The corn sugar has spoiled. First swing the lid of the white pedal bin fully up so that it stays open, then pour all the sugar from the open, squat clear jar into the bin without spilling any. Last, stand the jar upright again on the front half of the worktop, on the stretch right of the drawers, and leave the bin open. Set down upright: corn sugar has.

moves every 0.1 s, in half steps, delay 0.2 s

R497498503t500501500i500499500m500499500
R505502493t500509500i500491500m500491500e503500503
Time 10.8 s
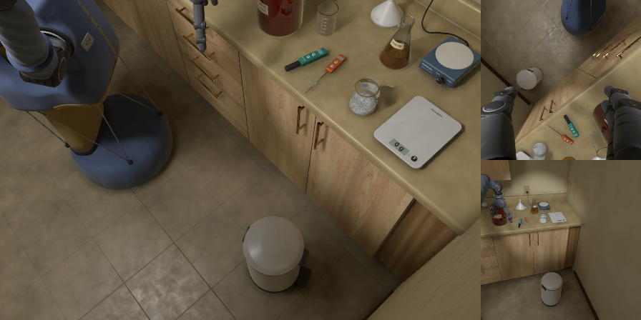C561 R457720482500600500508500600152t500408677i515590678m485590678e352645445

R520510478t500512500i500488500m500488500e504496510
R537520459499502497500t500511500i500489500m500489500e515502506
R553528440t500508499i500490499m500490499
R564534425499502497500t500507500i500489500m500489500
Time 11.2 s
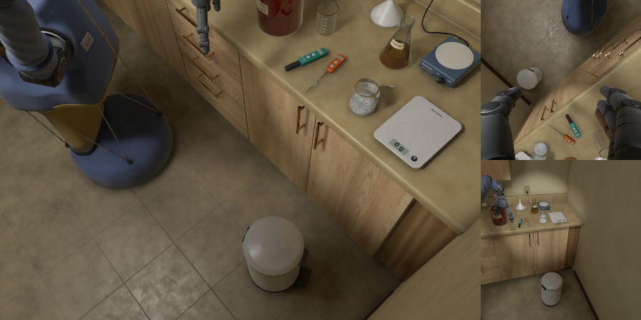C561 R460722479500600500509500600139t500418677i515580679m485580679e352644446

R571540419499504497500t500506500i500489500m500489500e564542466
R574542416t500506500i500489500m500489500e572552459
R574542416497502497500t500507500i500489500m500489500e573556461
R572540417497504497500t500507500i500489500m500489500e570556467
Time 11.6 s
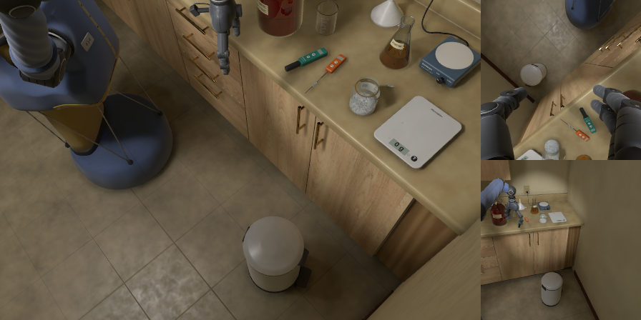C561 R473729464501600500511500599120t500426677i515569678m485569678e361649443

R572542417497504497500t500508500i500489500m500489500e568558472
R572546417498504495500t500509500i500489500m500489500e567560474
R569550418498504495500t500509500i500488500m500488500e565564473
R565556417498504495500t500509500i500488500m500488500e563564474
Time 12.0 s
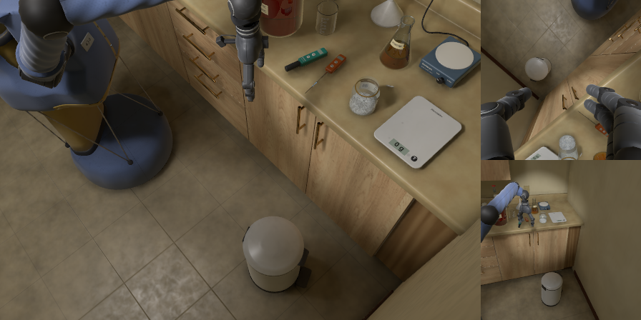C561 R492740443502600499513500599096t500436677i515554678m485554678e376661437

R562562420498506495500t500509500i500488500m500488500e560566475
R558568424496506494500t500509500i500495500m500495500e555568473
R554574427496506494500t500511500i500495500m500495500e549568471
R552578428497508492500t500511500
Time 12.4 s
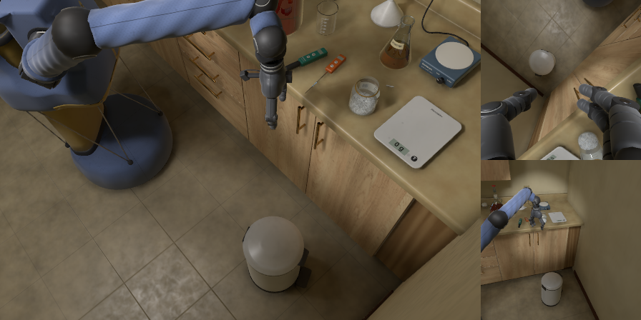C561 R506754424504600499517500599071t500447677i515540678m485540678e390674432

R547584429497508492500t500502500i500499500m500499500
R540590435497508492500t500507499i500493499m500493499
R536596439498510490500i500499500m500499500
R530598443498510490500t500507499i500495499m500495499
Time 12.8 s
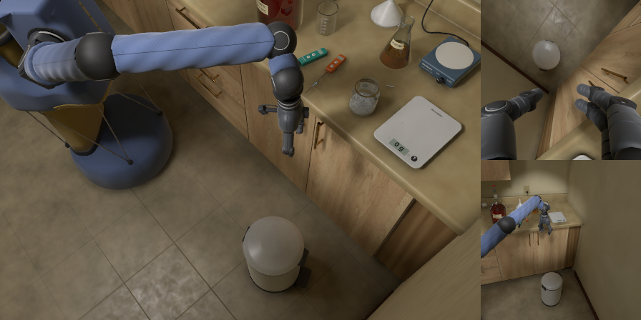C561 R516770410507600497522501598059t500456677i515538678m485538678e399687426

R527602446498510490500t500502500i500502500m500502500e517582449
R523604451498510490500e512588444
R518610453498510490500e508596440
R514610456498510490500e502596442
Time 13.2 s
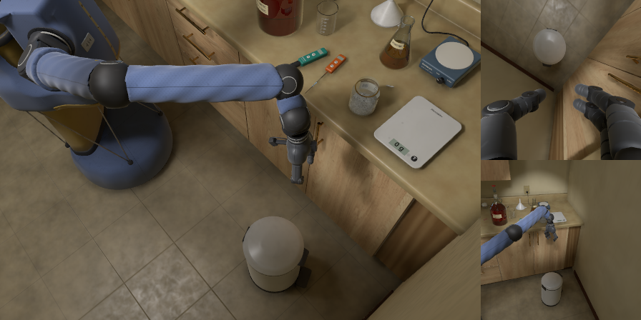C561 R524792396512599495529501596050t500462676i515534678m485534678e403702417

R513610460500512489500e501596446
R510608461500512489500e501598451
R511610459498510490500e502598460
R511610459498510490500
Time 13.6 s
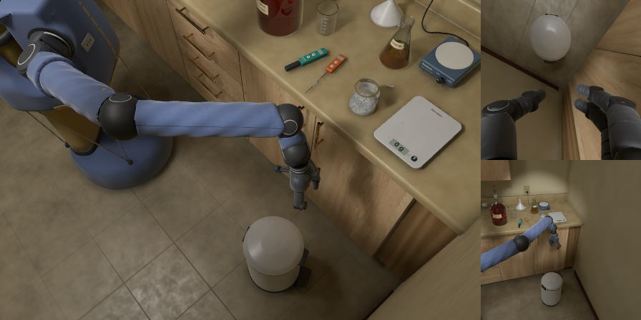C561 R528821385518598493538500593053t500461676i515536678m485536678e404721405

R511612459498512488500
R512612462498512488500
R511612459498512490500
R513610460498512490500e513576499
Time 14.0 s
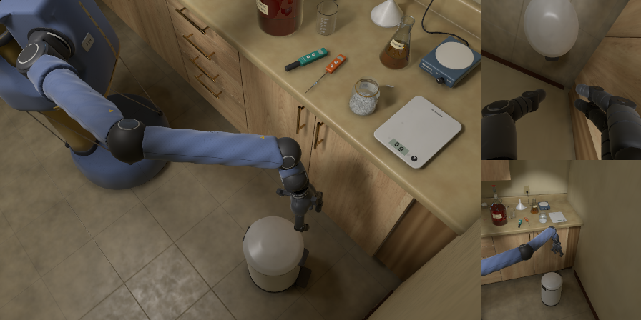C561 R531843376522597490544499590053t500461676i515536678m485536678e404739398

R512610462500510489500e514580502
R512610462498510488500e514582504
R511614459498512490500
R511604463498510490500
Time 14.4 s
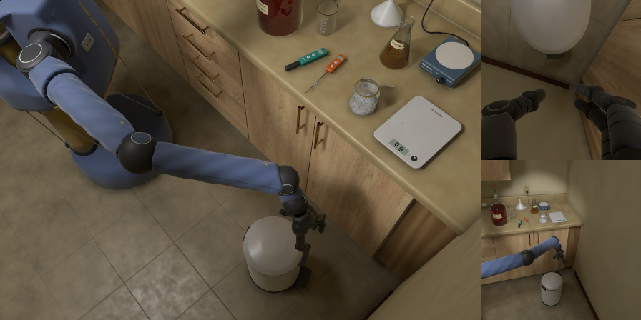C561 R534871365528595487552496585053t500461676i515536678m485536678e406755397

R509590467498508490500
R506566474499508491500
R504548484
R503524493500502496500
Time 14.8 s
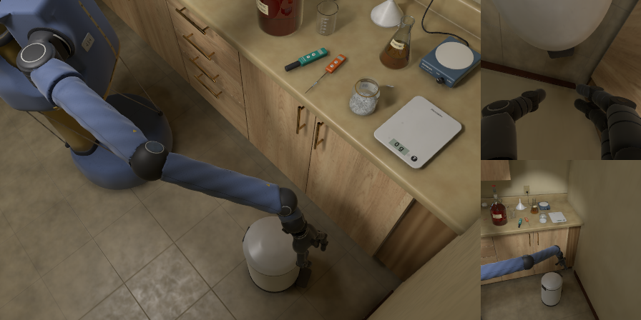C561 R537894357531593484558495581053t500461676i515536678m485536678e409772399

R500508500499502497500
hold
hold
hold
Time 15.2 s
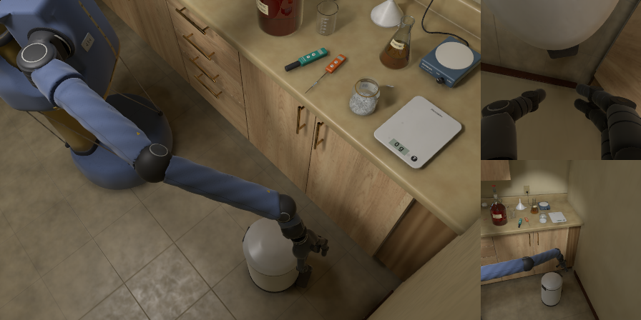C561 R537899355533593483560493580053t500461676i515536678m485536678e410778401

hold
R497494501
R497490503
hold
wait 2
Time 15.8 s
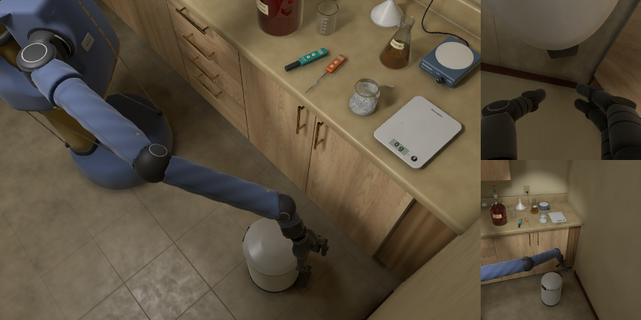C561 R537899355533593483560493580053t500461676i515536678m485536678e410778400

R500518504
R501542507500498500500
R503566508498496499500
R504578510498496499500
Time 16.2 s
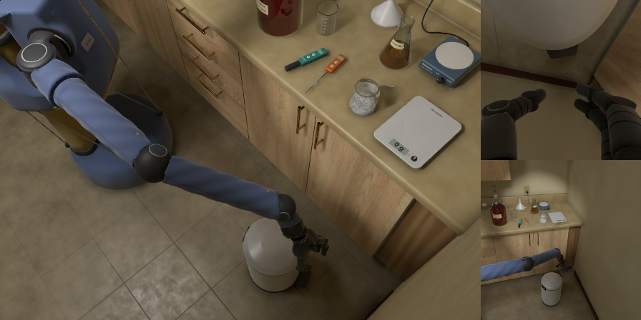C561 R537900355533593483560493580053t500461676i515536678m485536678e410779401

R504584512500496500500e531584561
R502580510500496500500
R501570509
R497558512498498499500
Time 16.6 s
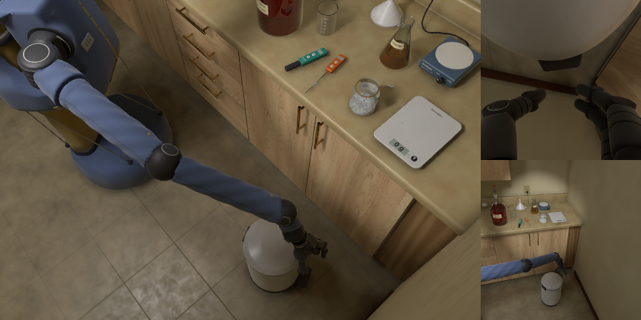C561 R539918357533593484557493582053t500461676i515536678m485536678e415792410

R488536512
R481516514
R475496509
R475486513
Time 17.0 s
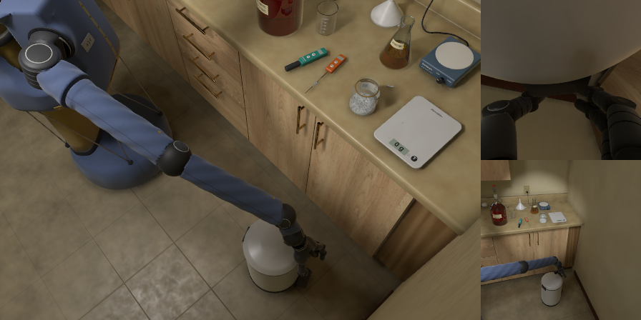C561 R539931359533593485556494583053t500461676i515536678m485536678e418805418

R476474511
R478464510
R482456507
R488446508
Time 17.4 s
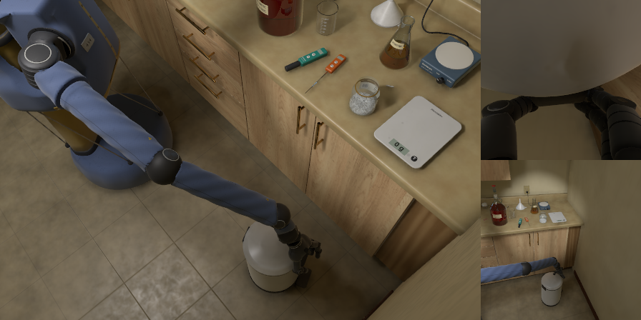C561 R534930362534593484556494583053t500461676i515537678m485537678e412797407

R490432509t500502500
R488420508500500500500t500503500e483448473
R482406512t500504500
R477400514
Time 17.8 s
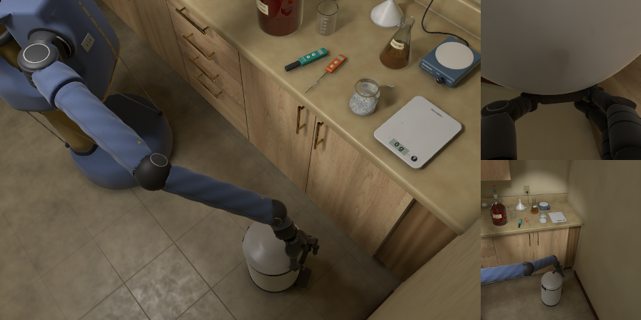C561 R531919362534593484556494583055t500459677i515537678m485537678e406787398

R469400517t500505499
R461400521t500505499e457440462
R455402524t500505499e452444460
R450408527t500505499e446452462
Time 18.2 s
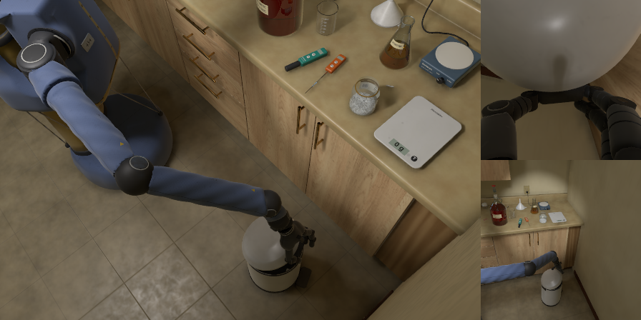C561 R526899365535592484556494583055t500459677i515537678m485537678e397772387

R440416529t500506499e442458463
R434420533e441462464
R429426535e439468466
R425432538e438476467
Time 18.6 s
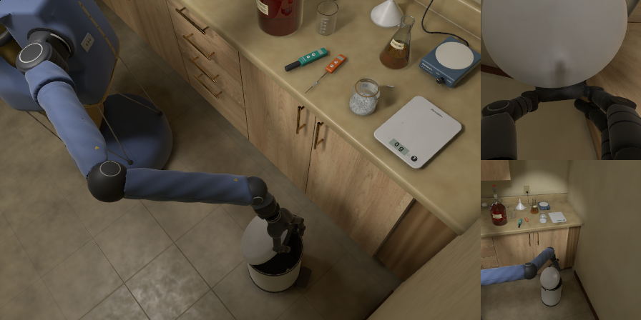C561 R516883369535592484556493583054t500460677i515537678m485537678e383760377

R420442540e435484468
R418452541t500504499e436488471
R421464538t500503499e439492474
R427474534501500503500
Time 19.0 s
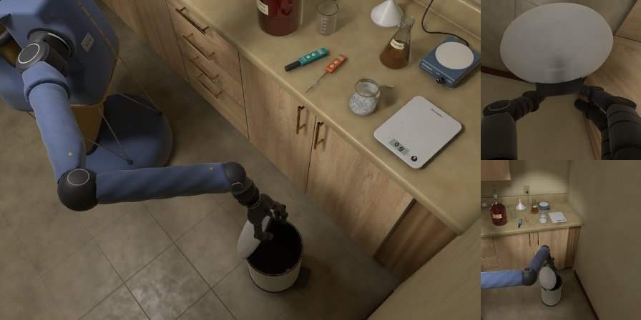C561 R498866378535592484555493583051t500463676i515537678m485537678e367753369

R436482529t500501500
R443486526t500499500
R449490522t500498500
R457492521t500497501
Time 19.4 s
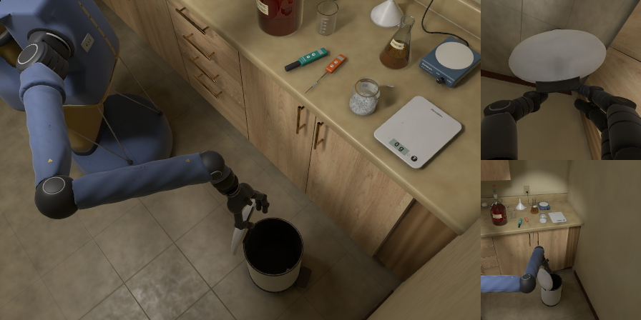C561 R482861385535592484555493583049t500465676i515537678m485537678e354753363

R463494517t500497501
R468496515
R478496510
hold
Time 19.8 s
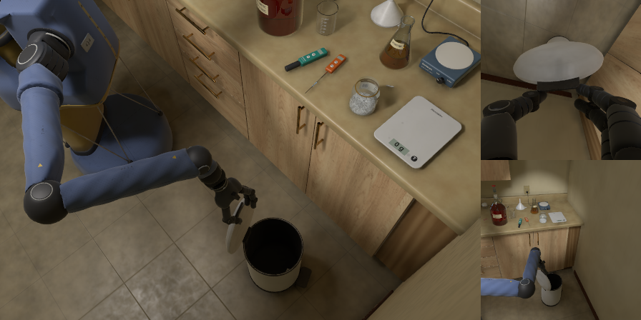C561 R473859389534593484555494583051t500463676i515537678m485537678e347754361

hold
hold
hold
R504474500503502499500t500496500i500504500m500504500e500492500
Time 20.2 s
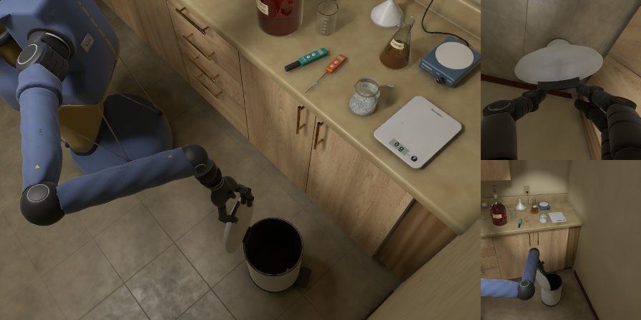C561 R470859391534593484556494583052t500462677i515537678m485537678e345755360

R512448496505504498500t500487500i500513500m500513500e496482500
R522422494509506495500t500480500i500521500m500521500
R532406496516512494500t500475500i500526500m500526500
R544398503526518494500t500477500i500523500m500523500
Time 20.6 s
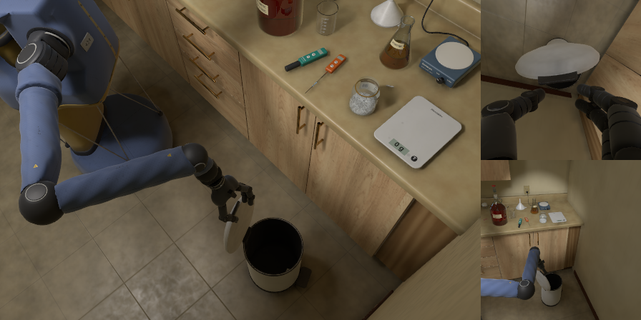C561 R471854390535593486557491582060t500458677i515540678m485540678e345752360

R556398512536524491500
R563400520543528490500e515484506
R564404523547530492500e515486506
R566404523550530490500e515490506
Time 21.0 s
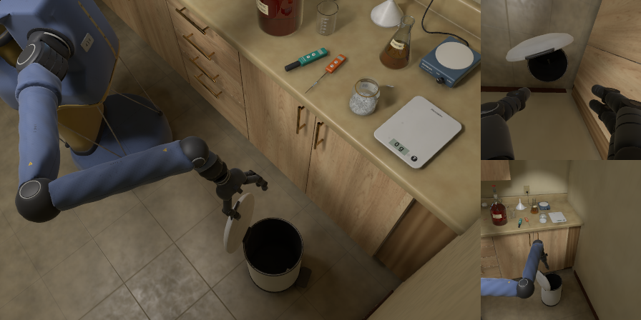C561 R481833391539592499566473570115t500430677i515568678m485568678e345749361

R568404524550530490500i500501500
R568402524551530493500
R568404524552528496500
R570402525553528498500e536498513
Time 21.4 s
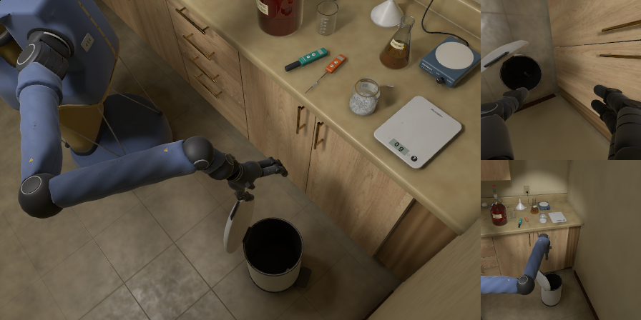C561 R494816396545587519576451543119t500428677i515570678m485570678e349746362

R567404526551524502500e539492516
R567404526552522505500
R567406526556520506500
R571410528555520508500
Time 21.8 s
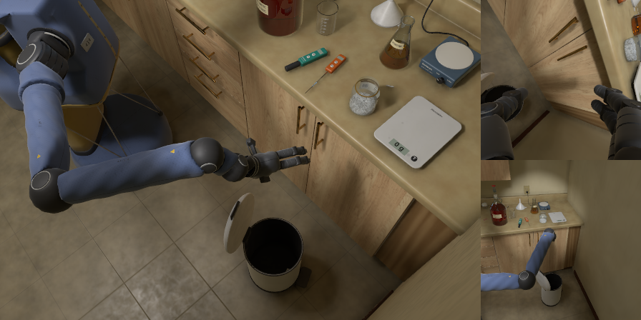C561 R512792402553573543581441500119t500428677i515570678m485570678e357744366

R576418530554518510500
R583430535556516511500
R590444540556514512500e580534538
R592460543553512514500e588538548
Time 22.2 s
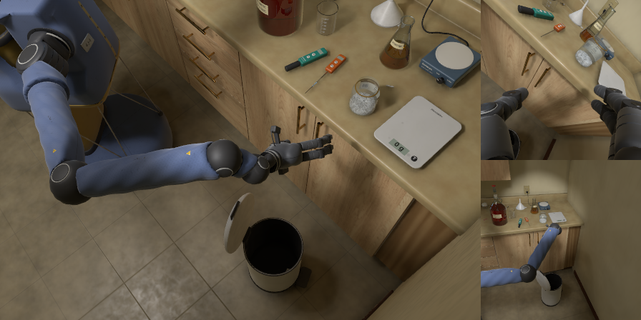C561 R529772408556555561582455465119t500428677i515570678m485570678e370745372

R593472548548510514500e590540553
R583486541541508511500
R570494536534506508500
R551498528524504506500
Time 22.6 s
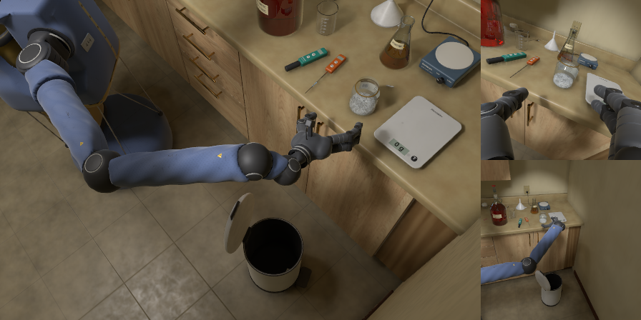C561 R546763416557537573582480447119t500428677i515570678m485570678e388750382

R533498520516502504500
R515496511508502501500
hold
hold
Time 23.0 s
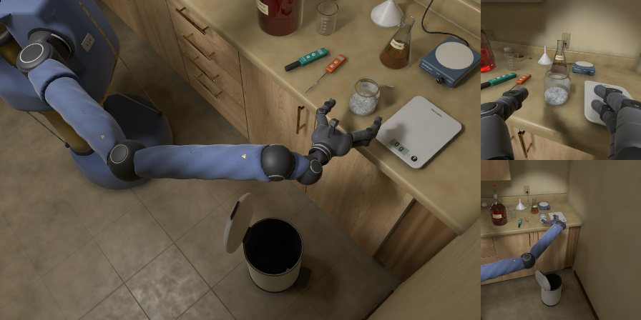C561 R560761423557524579581498442119t500428677i515570678m485570678e401755392

hold
R498498504
R498498506
hold
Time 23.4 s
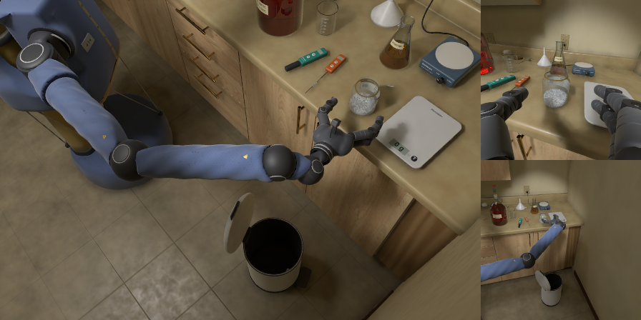C561 R562761424557523579581500441119t500428677i515570678m485570678e401756392

R497498503
hold
hold
hold
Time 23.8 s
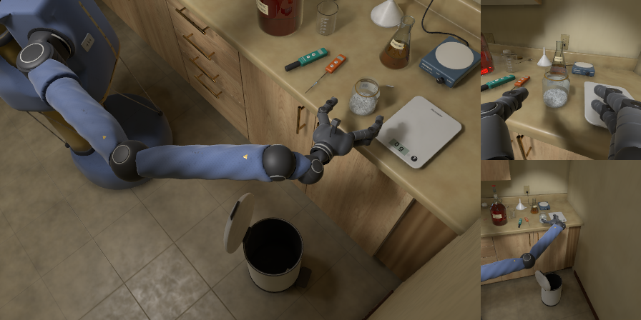C561 R562762424557523579581500441119t500428677i515570678m485570678e401756391

R505506519
R511518535
R518528551500502500500
R520528556t500505500i500496500m500496500
R521524552
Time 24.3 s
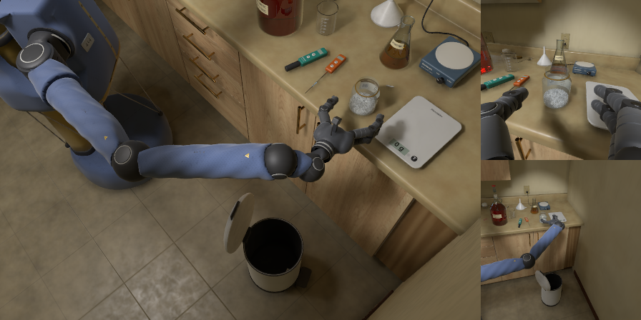C561 R563763426557523579581500441119t500428677i515570678m485570678e402758392

R522516546i500496500m500495500
R523512542t500502500i500496500m500496500e524506525
R522508540t500502500
R520504535
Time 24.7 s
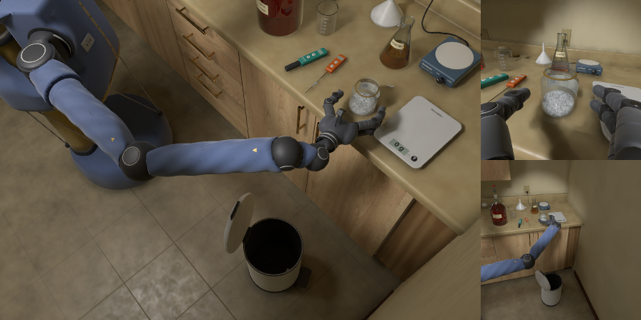C561 R568770438558523578580500441112t500432677i515567678m485566678e405764395

R518502529t500501500i500498500m500498500
R508498516t500506500i500494500m500493500
R500496506t500501500i500499500m500498500
Rm500502500
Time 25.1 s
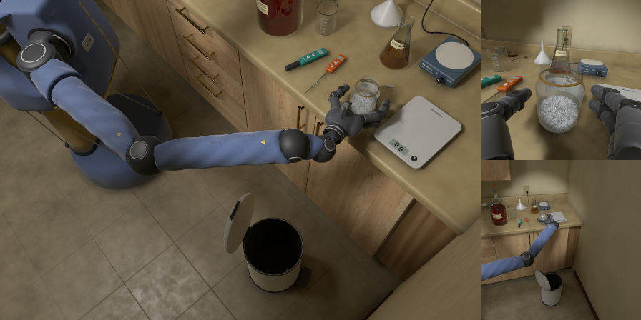C561 R574772445558523578580500441107t500434677i515564678m485564678e410764400

Rm500504500
hold
Ri500501500m500501500
hold
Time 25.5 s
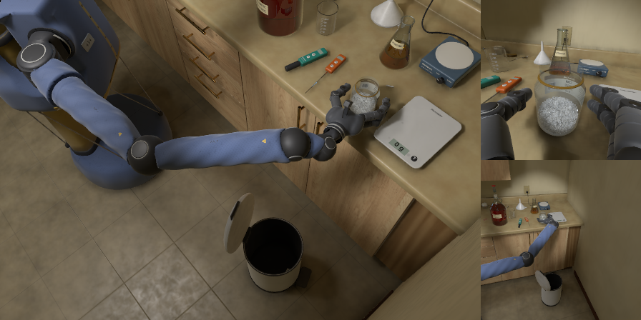C561 R574772446558523578580500440105t500435677i515563678m485563678e410764400

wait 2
Rt500505500i500496500m500496500
Rt500512500i500489500m500488500
Ri500488500
Rt500508500i500488500m500488500
Rt500504500i500489500m500489500
Rt500504500i500495500m500495500
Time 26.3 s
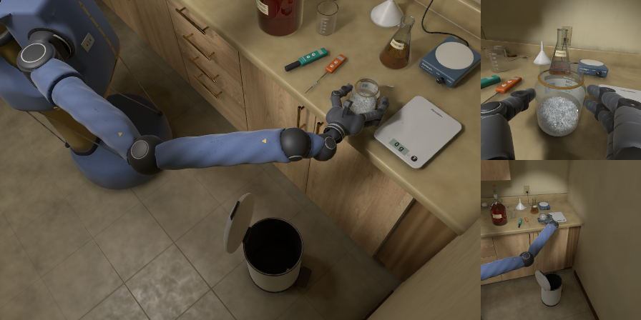C561 R574772446558523578580500440092t500442677i515557678m485557678e410764400

Rt500494500i500500499m500500499
Rt500500499i500498500m500498500
Rt500506499i500493499m500493499
Rt500514499i500487499m500487499
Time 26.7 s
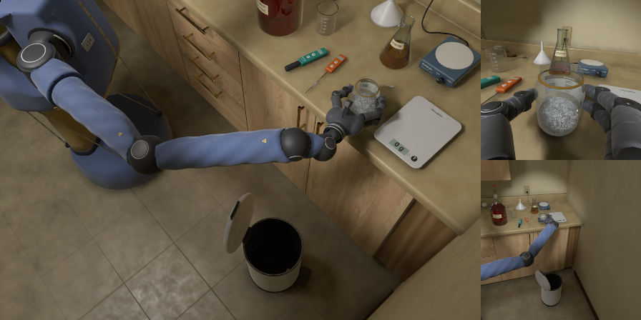C561 R574772446558523578580500440080t500446677i515548678m485548678e410764400

hold
Rt500514499i500487499m500486499
Rt500515499
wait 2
R496474500
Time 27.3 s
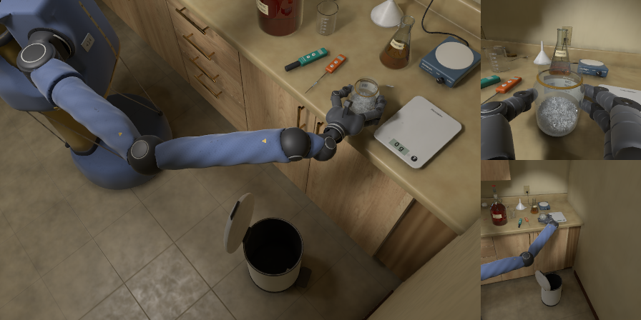C561 R574772446558523578580500440076t500446676i515545678m485545678e410764400

R494452500
R487440495
R479446483
R462456460499502502500
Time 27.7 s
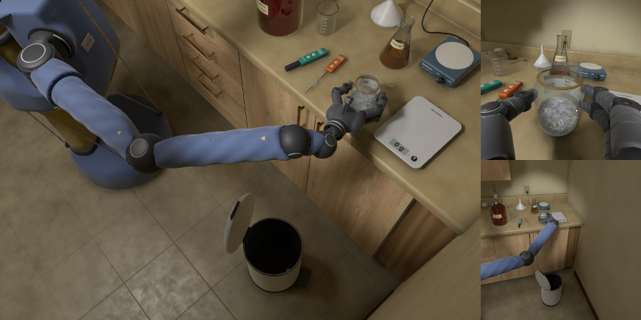C561 R573766445558522578580500440076t500446676i515545678m485545678e410762400

R444472442497502501500
R433482426497502501500
R430488423497504503500e442498447
R428488424e436494445
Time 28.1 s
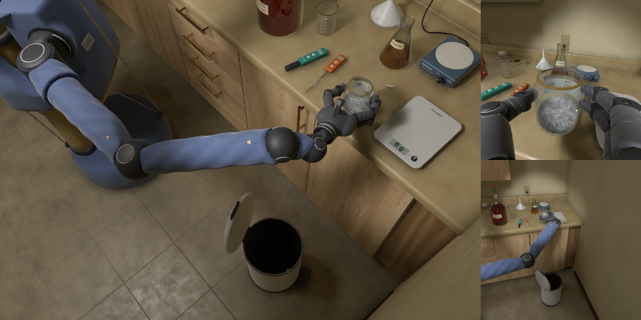C561 R564759435559524577579500439076t500446676i515545678m485545678e403758393

R426488423497502501500
R427490421497502503500
R430496423497502503500
R431508421497502503500
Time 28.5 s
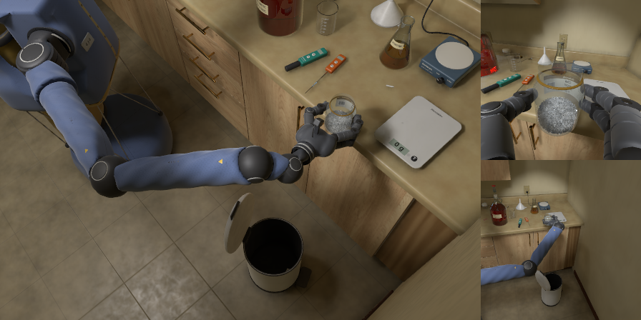C561 R549757417561526575577499437076t500446676i515545678m485545678e388758381

R432522424497502503500
R437538428496502500500
R442552432496502500500e446518469
R448570437496504500500e444524472
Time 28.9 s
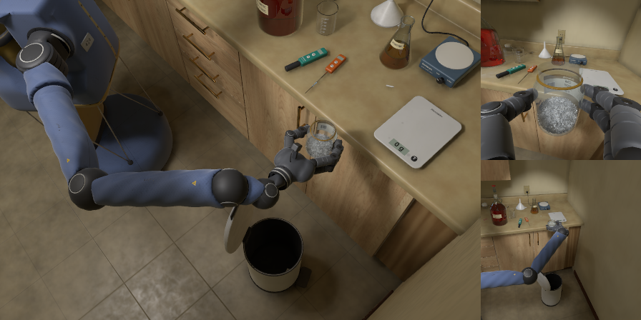C561 R534761399563529572576499435076t500446676i515545678m485545678e374758372

R457582443494504500500
R465592455494502500500
R471598460494502500500
R473598465494502500500
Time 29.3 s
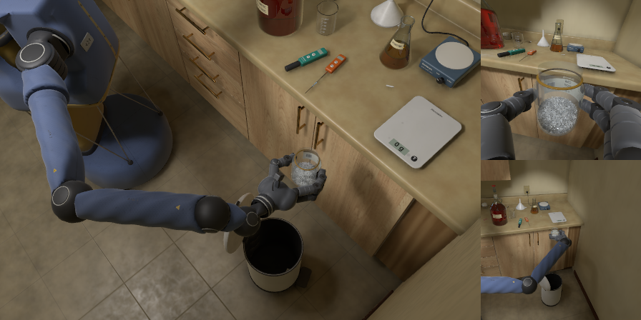C561 R524778385565531569574496433076t500446676i515545678m485545678e361764365

R473596465496502500500e475530492
R474600463494504500500e475530492
R475600461e481532494
R473600465494502498500e484534497
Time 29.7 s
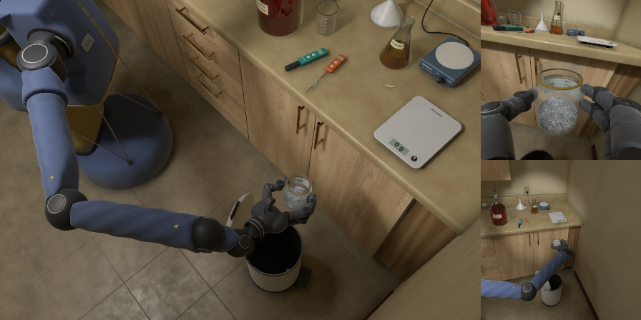C561 R518801377566534567573493432076t500446676i515545678m485545678e353771362

R475600466493502497500e487536501
R477600467489502495500e491534501
R481604473488500493500e497536503
R483606478485496489500e504534506
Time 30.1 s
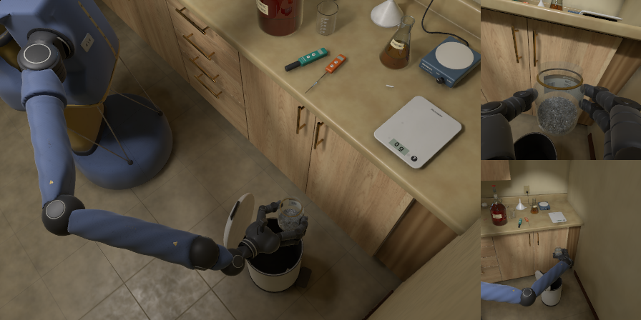C561 R513824368568536564571488431076t500446676i515545678m485545678e348778361

R485608483480494485500
R489604489477492482500
R494606493473490478500
R497610497470488474500
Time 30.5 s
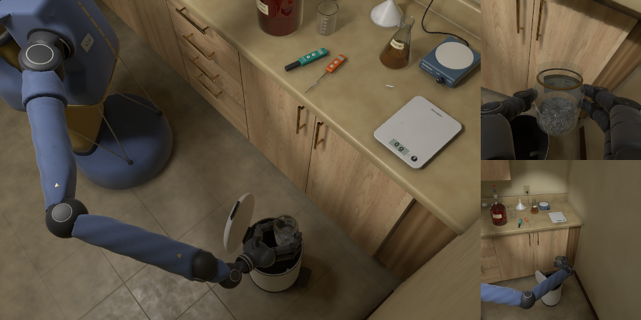C561 R510848363569538562572473436076t500446676i515545678m485545678e347785361

R499608502469486472500
R497608501467484471500
R497602501468486473500
R499592502473488476500e540552528
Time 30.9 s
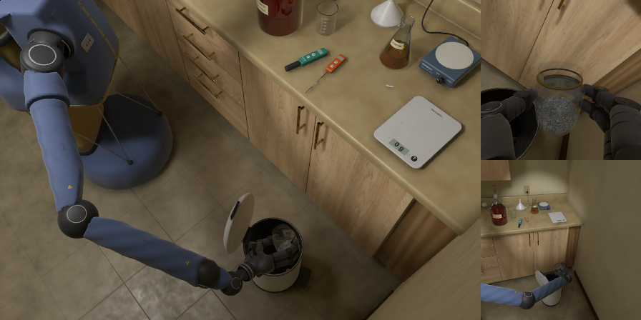C561 R510870362570538561571449451076t500446676i515545678m485545678e351794364

R498574504478490480500
R499552502482494486500
R497534501489496491500
R499512502493498495500
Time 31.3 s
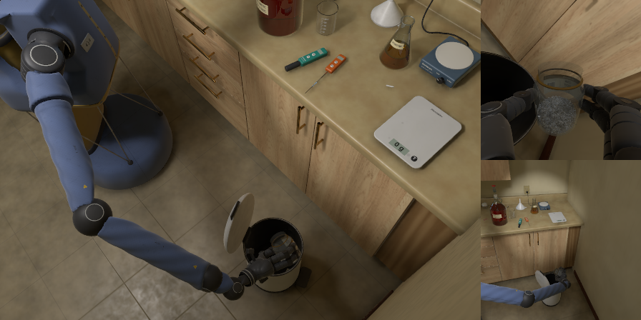C561 R510893362570538561563427473076t500446676i515545678m485545678e358804369

hold
R497494501
hold
hold
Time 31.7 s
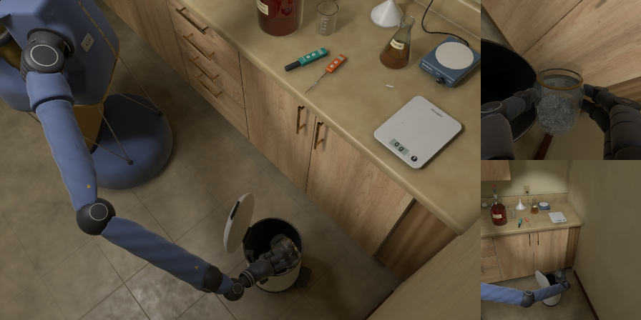C561 R510897362571538560561424477076t500446676i515545678m485545678e359807370

hold
R502496501496498494500
R504496502489494489500
R505496504483490484500
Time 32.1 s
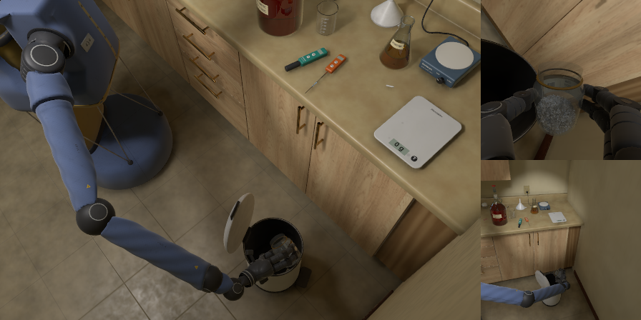C561 R510897362571538560560424477076t500446676i515545678m485545678e359807370

R507492505479488478500
R507494505474486474500
R508496506471486471500
R508494508472486469500
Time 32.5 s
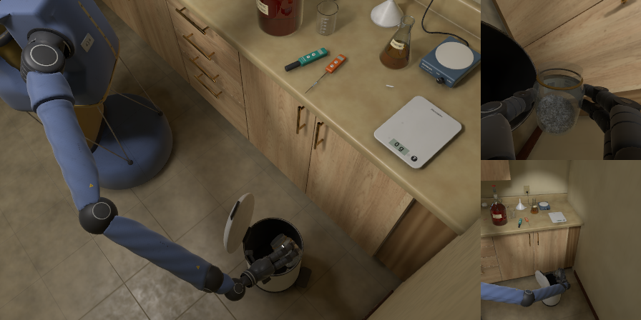C561 R511897363571536561552415490076t500446676i515545678m485545678e361807371

R504496510470484468500
R502496510470486468500
R502494510473488471500
R498496510475488472500
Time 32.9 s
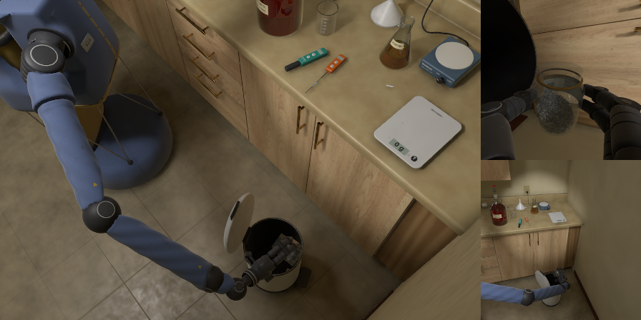C561 R513897364572533561528406518076t500446676i515545678m485545678e363809373

R498494510477488473500
R498496510476490475500
R497496512476490475500
R495494513476490475500
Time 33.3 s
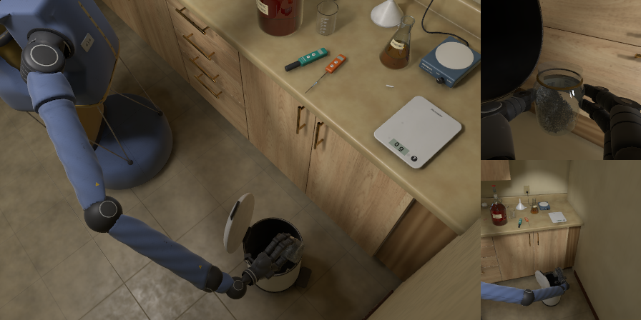C561 R513897366573530562506408538076t500446676i515545678m485545678e363810373

R492494514478490475500
R489494515478490475500
R489496517476490475500
R487494514477492473500e508510508
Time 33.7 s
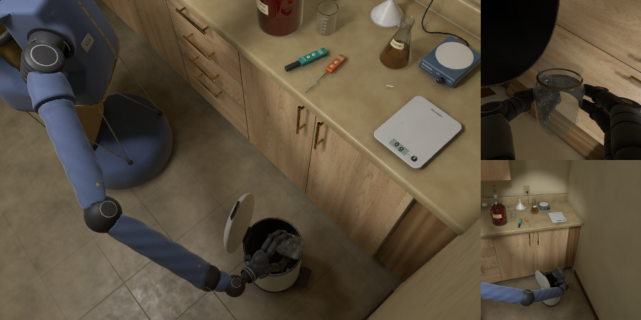C561 R512897368573528562488415552076t500446676i515545678m485545678e363811373

R486496513476492475500e508514508
R487494516476490475500
R486494513476490475500
R486496513477492473500
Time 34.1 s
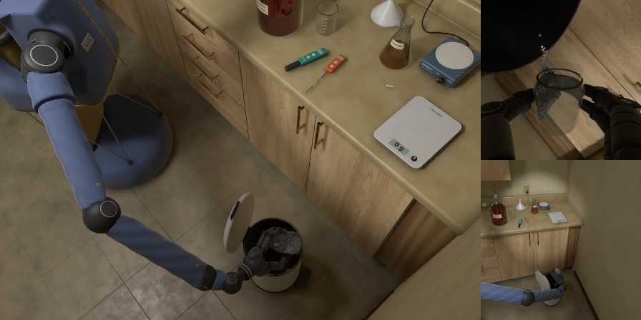C561 R509897372574525563466433566076t500446676i515545678m485545678e362810373

R486494513477492473500
R483496515476492475500
R486494513478492475500
R486496513478492475500
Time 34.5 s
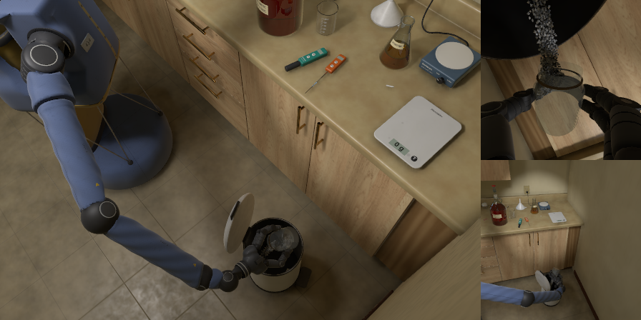C561 R506897374574522563451454574076t500446676i515545678m485545678e361810372

R486496512476494475500
R487494510478494475500
R487496510481494479500
R492496510485496485500
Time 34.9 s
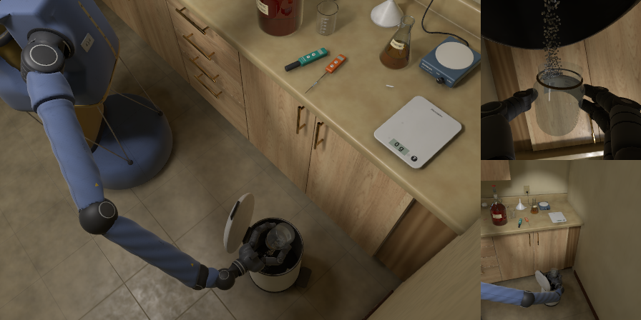C561 R503897376575519563440479577076t500446676i515545678m485545678e360809371

R493494506489496489500
hold
hold
hold
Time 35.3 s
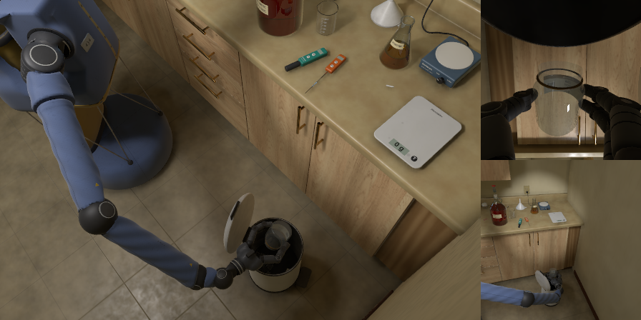C561 R501897377575518564436493577076t500446676i515545678m485545678e360809371

hold
hold
hold
hold
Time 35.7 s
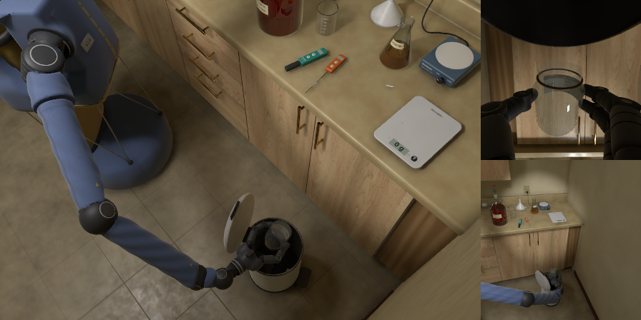C561 R501897377575517564436493576076t500446676i515545678m485545678e360809371

hold
R501494503
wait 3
R502476501505502504500
R504456500511502511500
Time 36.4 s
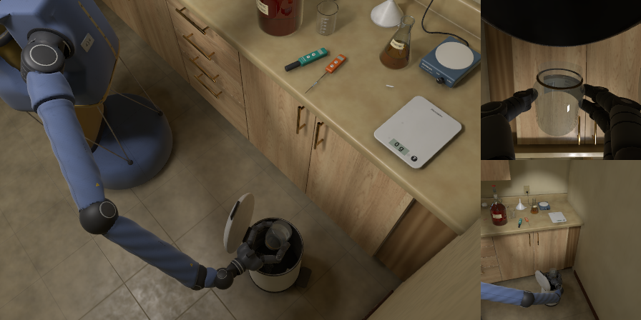C561 R502897378575517564436493576076t500446676i515545678m485545678e360809372

R508432497517502516500e498466488
R513414495523504523500
R516398494530504528500
R516384492534504532500
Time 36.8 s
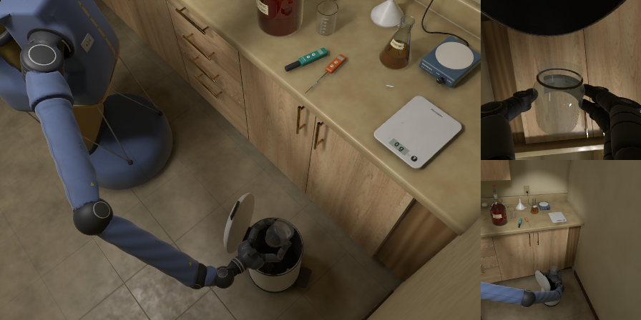C561 R503887377574518564439479576076t500446676i515545678m485545678e358803369

R518376493535504534500
R521372496535504536500
R521372502535506536500e487450490
R520376509535506536500e492450492
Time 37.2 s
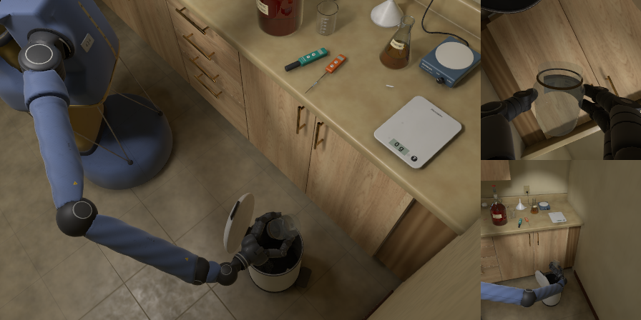C561 R508862375572519566451445568076t500446676i515545678m485545678e352789364

R522378516535506536500
R522378525535506536500
R521378533535506536500
R522378540535506536500
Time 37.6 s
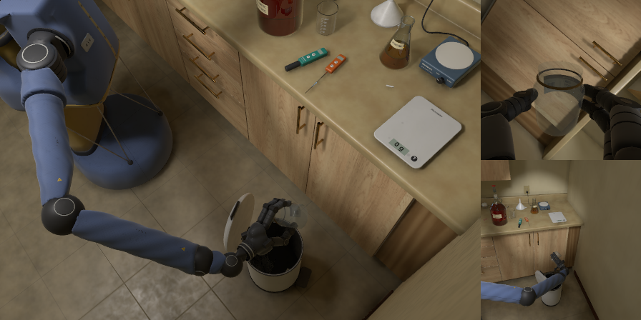C561 R512839377571520568471421554076t500446676i515545678m485545678e348777361

R523382542534506538500e508466501
R522382542532506537500e514462504
R522382542532506537500
R522382542534506538500
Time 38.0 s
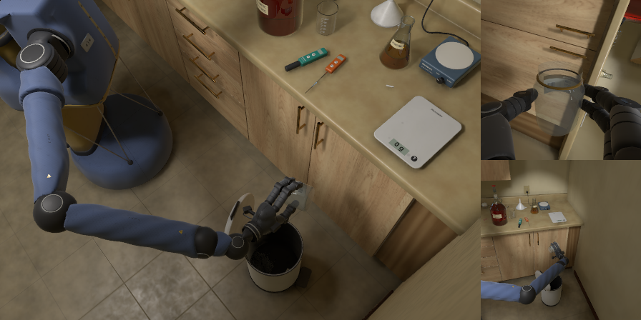C561 R518811386568521570502404527076t500446676i515545678m485545678e347769360

R523384542533506535500
R523382542533506535500
R523384542532508537500e537472515
R526386548534508538500e541470517
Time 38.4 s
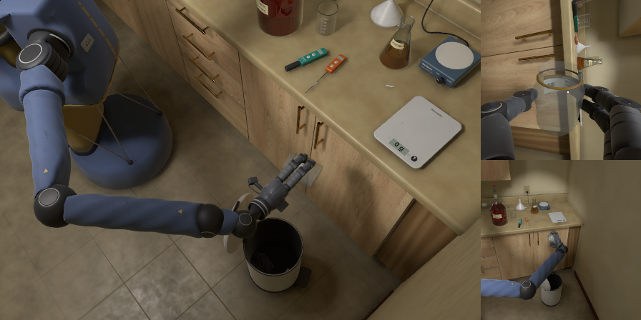C561 R523786394566522572531405502076t500446676i515545678m485545678e350762361

R538392555538508540500e553472522
R549408564538508544500
R564434575537508546500
R574454581537510546500
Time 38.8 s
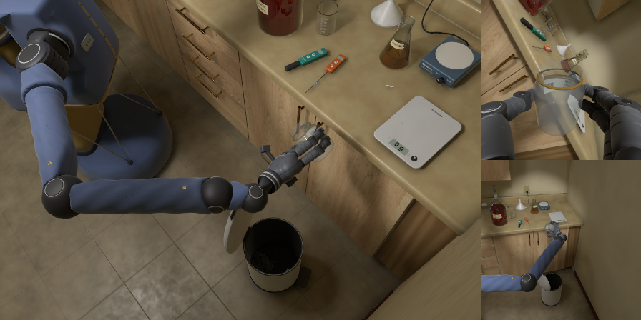C561 R531762405563522574557422475076t500446676i515545678m485545678e359755365

R583480582534510543500
R585498581532510537500
R587512582528508536500e597514563
R585518581527508535500e596510571
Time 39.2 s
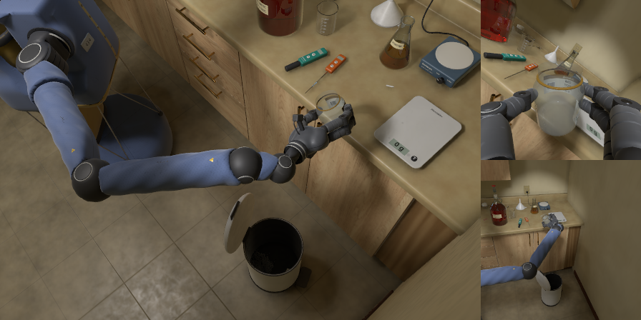C561 R548755423560523577576455453076t500446676i515545678m485545678e378752375

R577518576524508532500e588514569
R566518565521508526500e579524570
R551518550516506520500e568528559
R537524537512504514500e552528552
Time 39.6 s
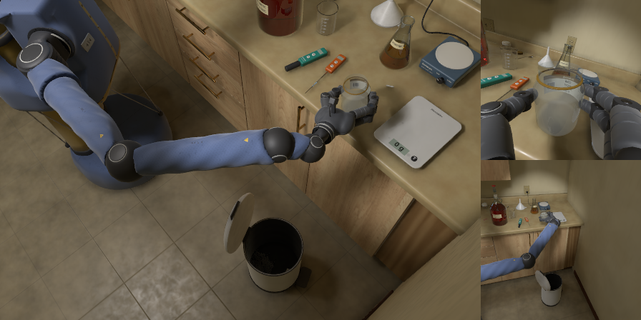C561 R566760439558523578581487443076t500446676i515545678m485545678e399753390

R519528521508502508500e534530532
R507532509503502503500e519530517
R501528503
R498520504
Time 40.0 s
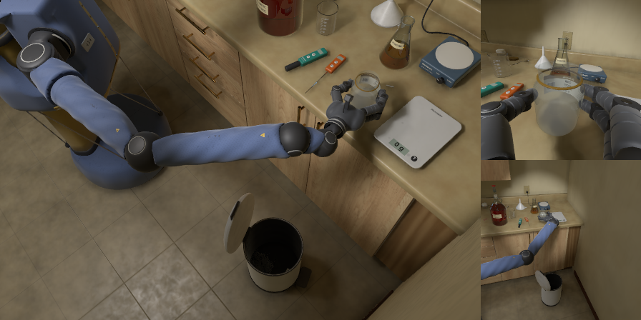C561 R573766446558522579581500441076t500446676i515545678m485545678e409759400

R497516503
R497514503
hold
hold
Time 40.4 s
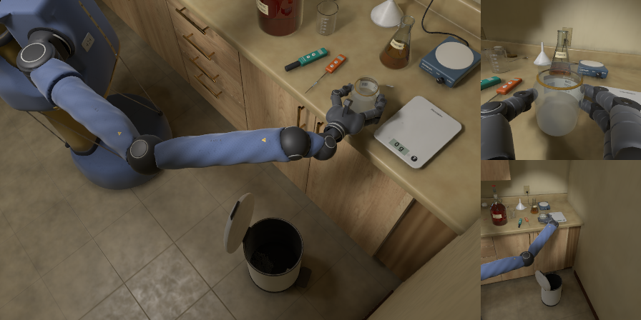C561 R574772446558522578580500441076t500446676i515545678m485545678e410763400

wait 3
R497498501
R495500502
hold
R497498501
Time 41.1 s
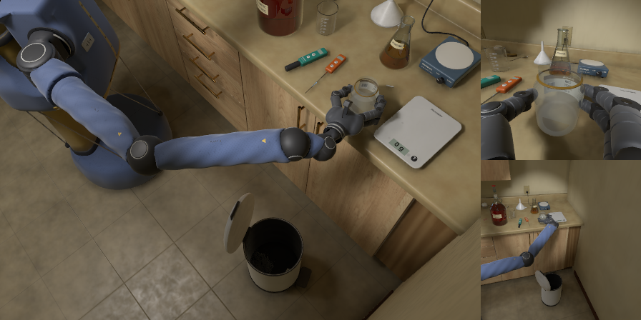C561 R574772446558522578580499441076t500446676i515545678m485545678e409764400

hold
hold
Rt500508499i500493499m500493499
R497498503500500500500t500499500i500499500m500499500
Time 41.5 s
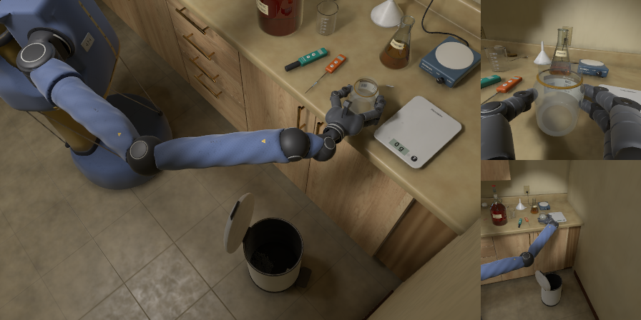C561 R573772446558522578580500441077t500445676i515545678m485545678e409764399

Rt500498500i500502500m500502500
Rt500498500i500503500m500503500
Rt500497500i500504500m500504500
Rt500493500i500512500m500511500
Rt500490500i500514500m500514500
Rt500495500
Rt500499500
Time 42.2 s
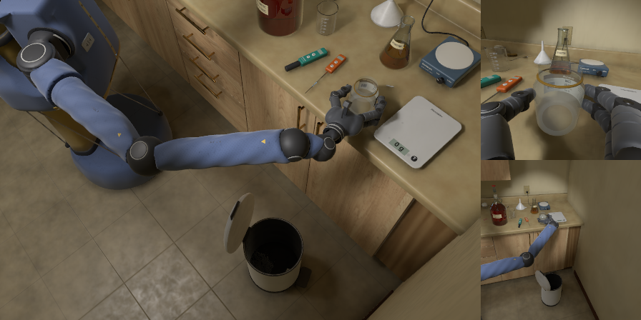C561 R573773446558522578580500441086t500441676i515550679m485550678e409764399

hold
R492494494t500495500i500508499m500507499
R483488480t500492500i500510500m500509500
R473482467
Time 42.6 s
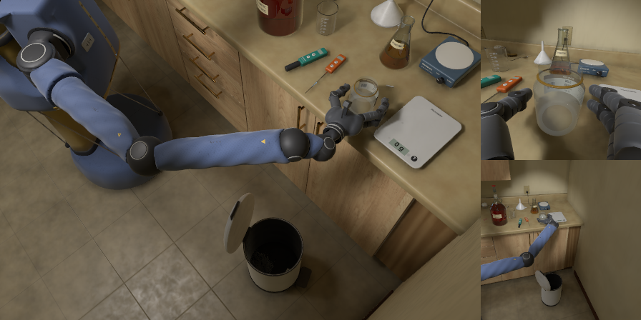C561 R573773446558522578580500441102t500436676i515561678m485561678e409764399

R467478460i500504500
R465474459
R467470460
R464462461
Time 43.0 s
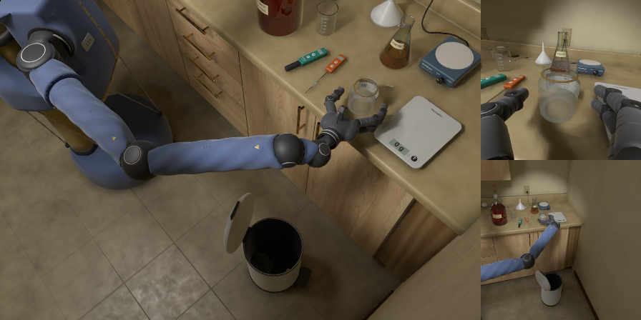C561 R568770439558522578580500440119t500429676i515570678m485570678e405763395

R462450456
R461442453e478464484
R462438456
R469444465
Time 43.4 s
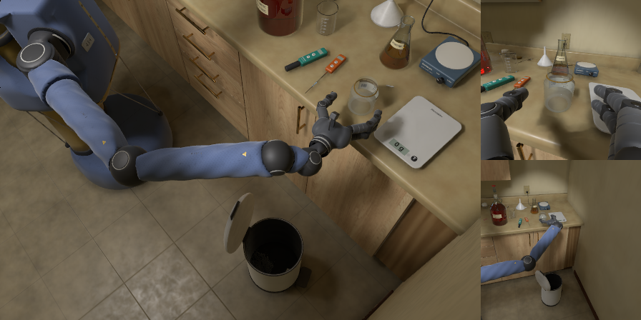C561 R561762429558522578580500440119t500428676i515570678m485570678e399760389

R478458475
R487476486
hold
R497494503
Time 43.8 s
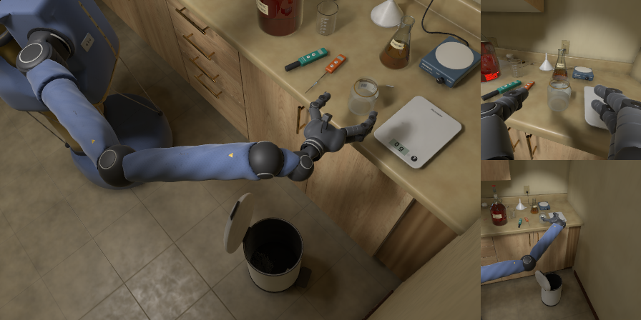C561 R555751421558522578580500440119t500428676i515570678m485570678e394752386

hold
hold
hold
hold
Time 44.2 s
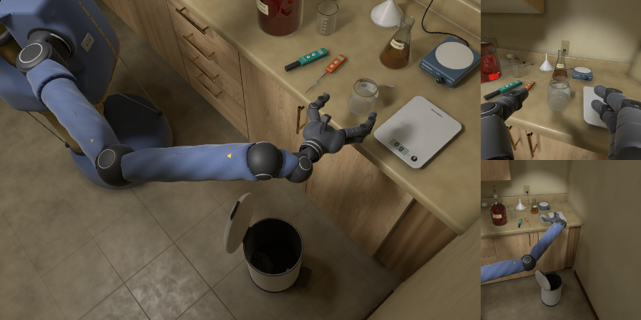C561 R554750420558522578580500441119t500428676i515570678m485570678e394752386

R498496506
hold
hold
R498496504
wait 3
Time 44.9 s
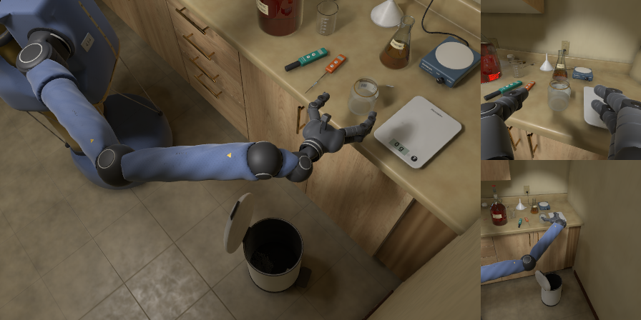C561 R554750420558522578580500441119t500428676i515570678m485570678e394752386

hold
hold
hold
hold
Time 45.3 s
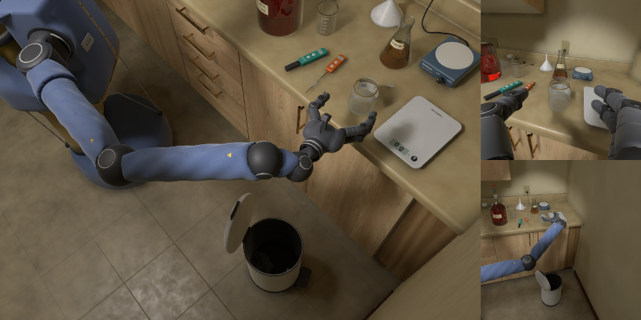C561 R554750420558522578580500441119t500428676i515570678m485570678e394752386

hold
hold
hold
hold
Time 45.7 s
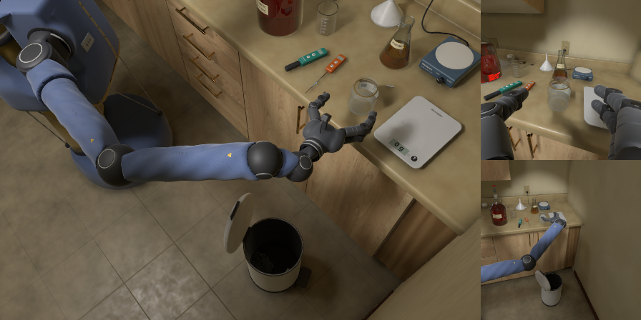C561 R554750420558522578580500441119t500428676i515570678m485570678e394752386

done
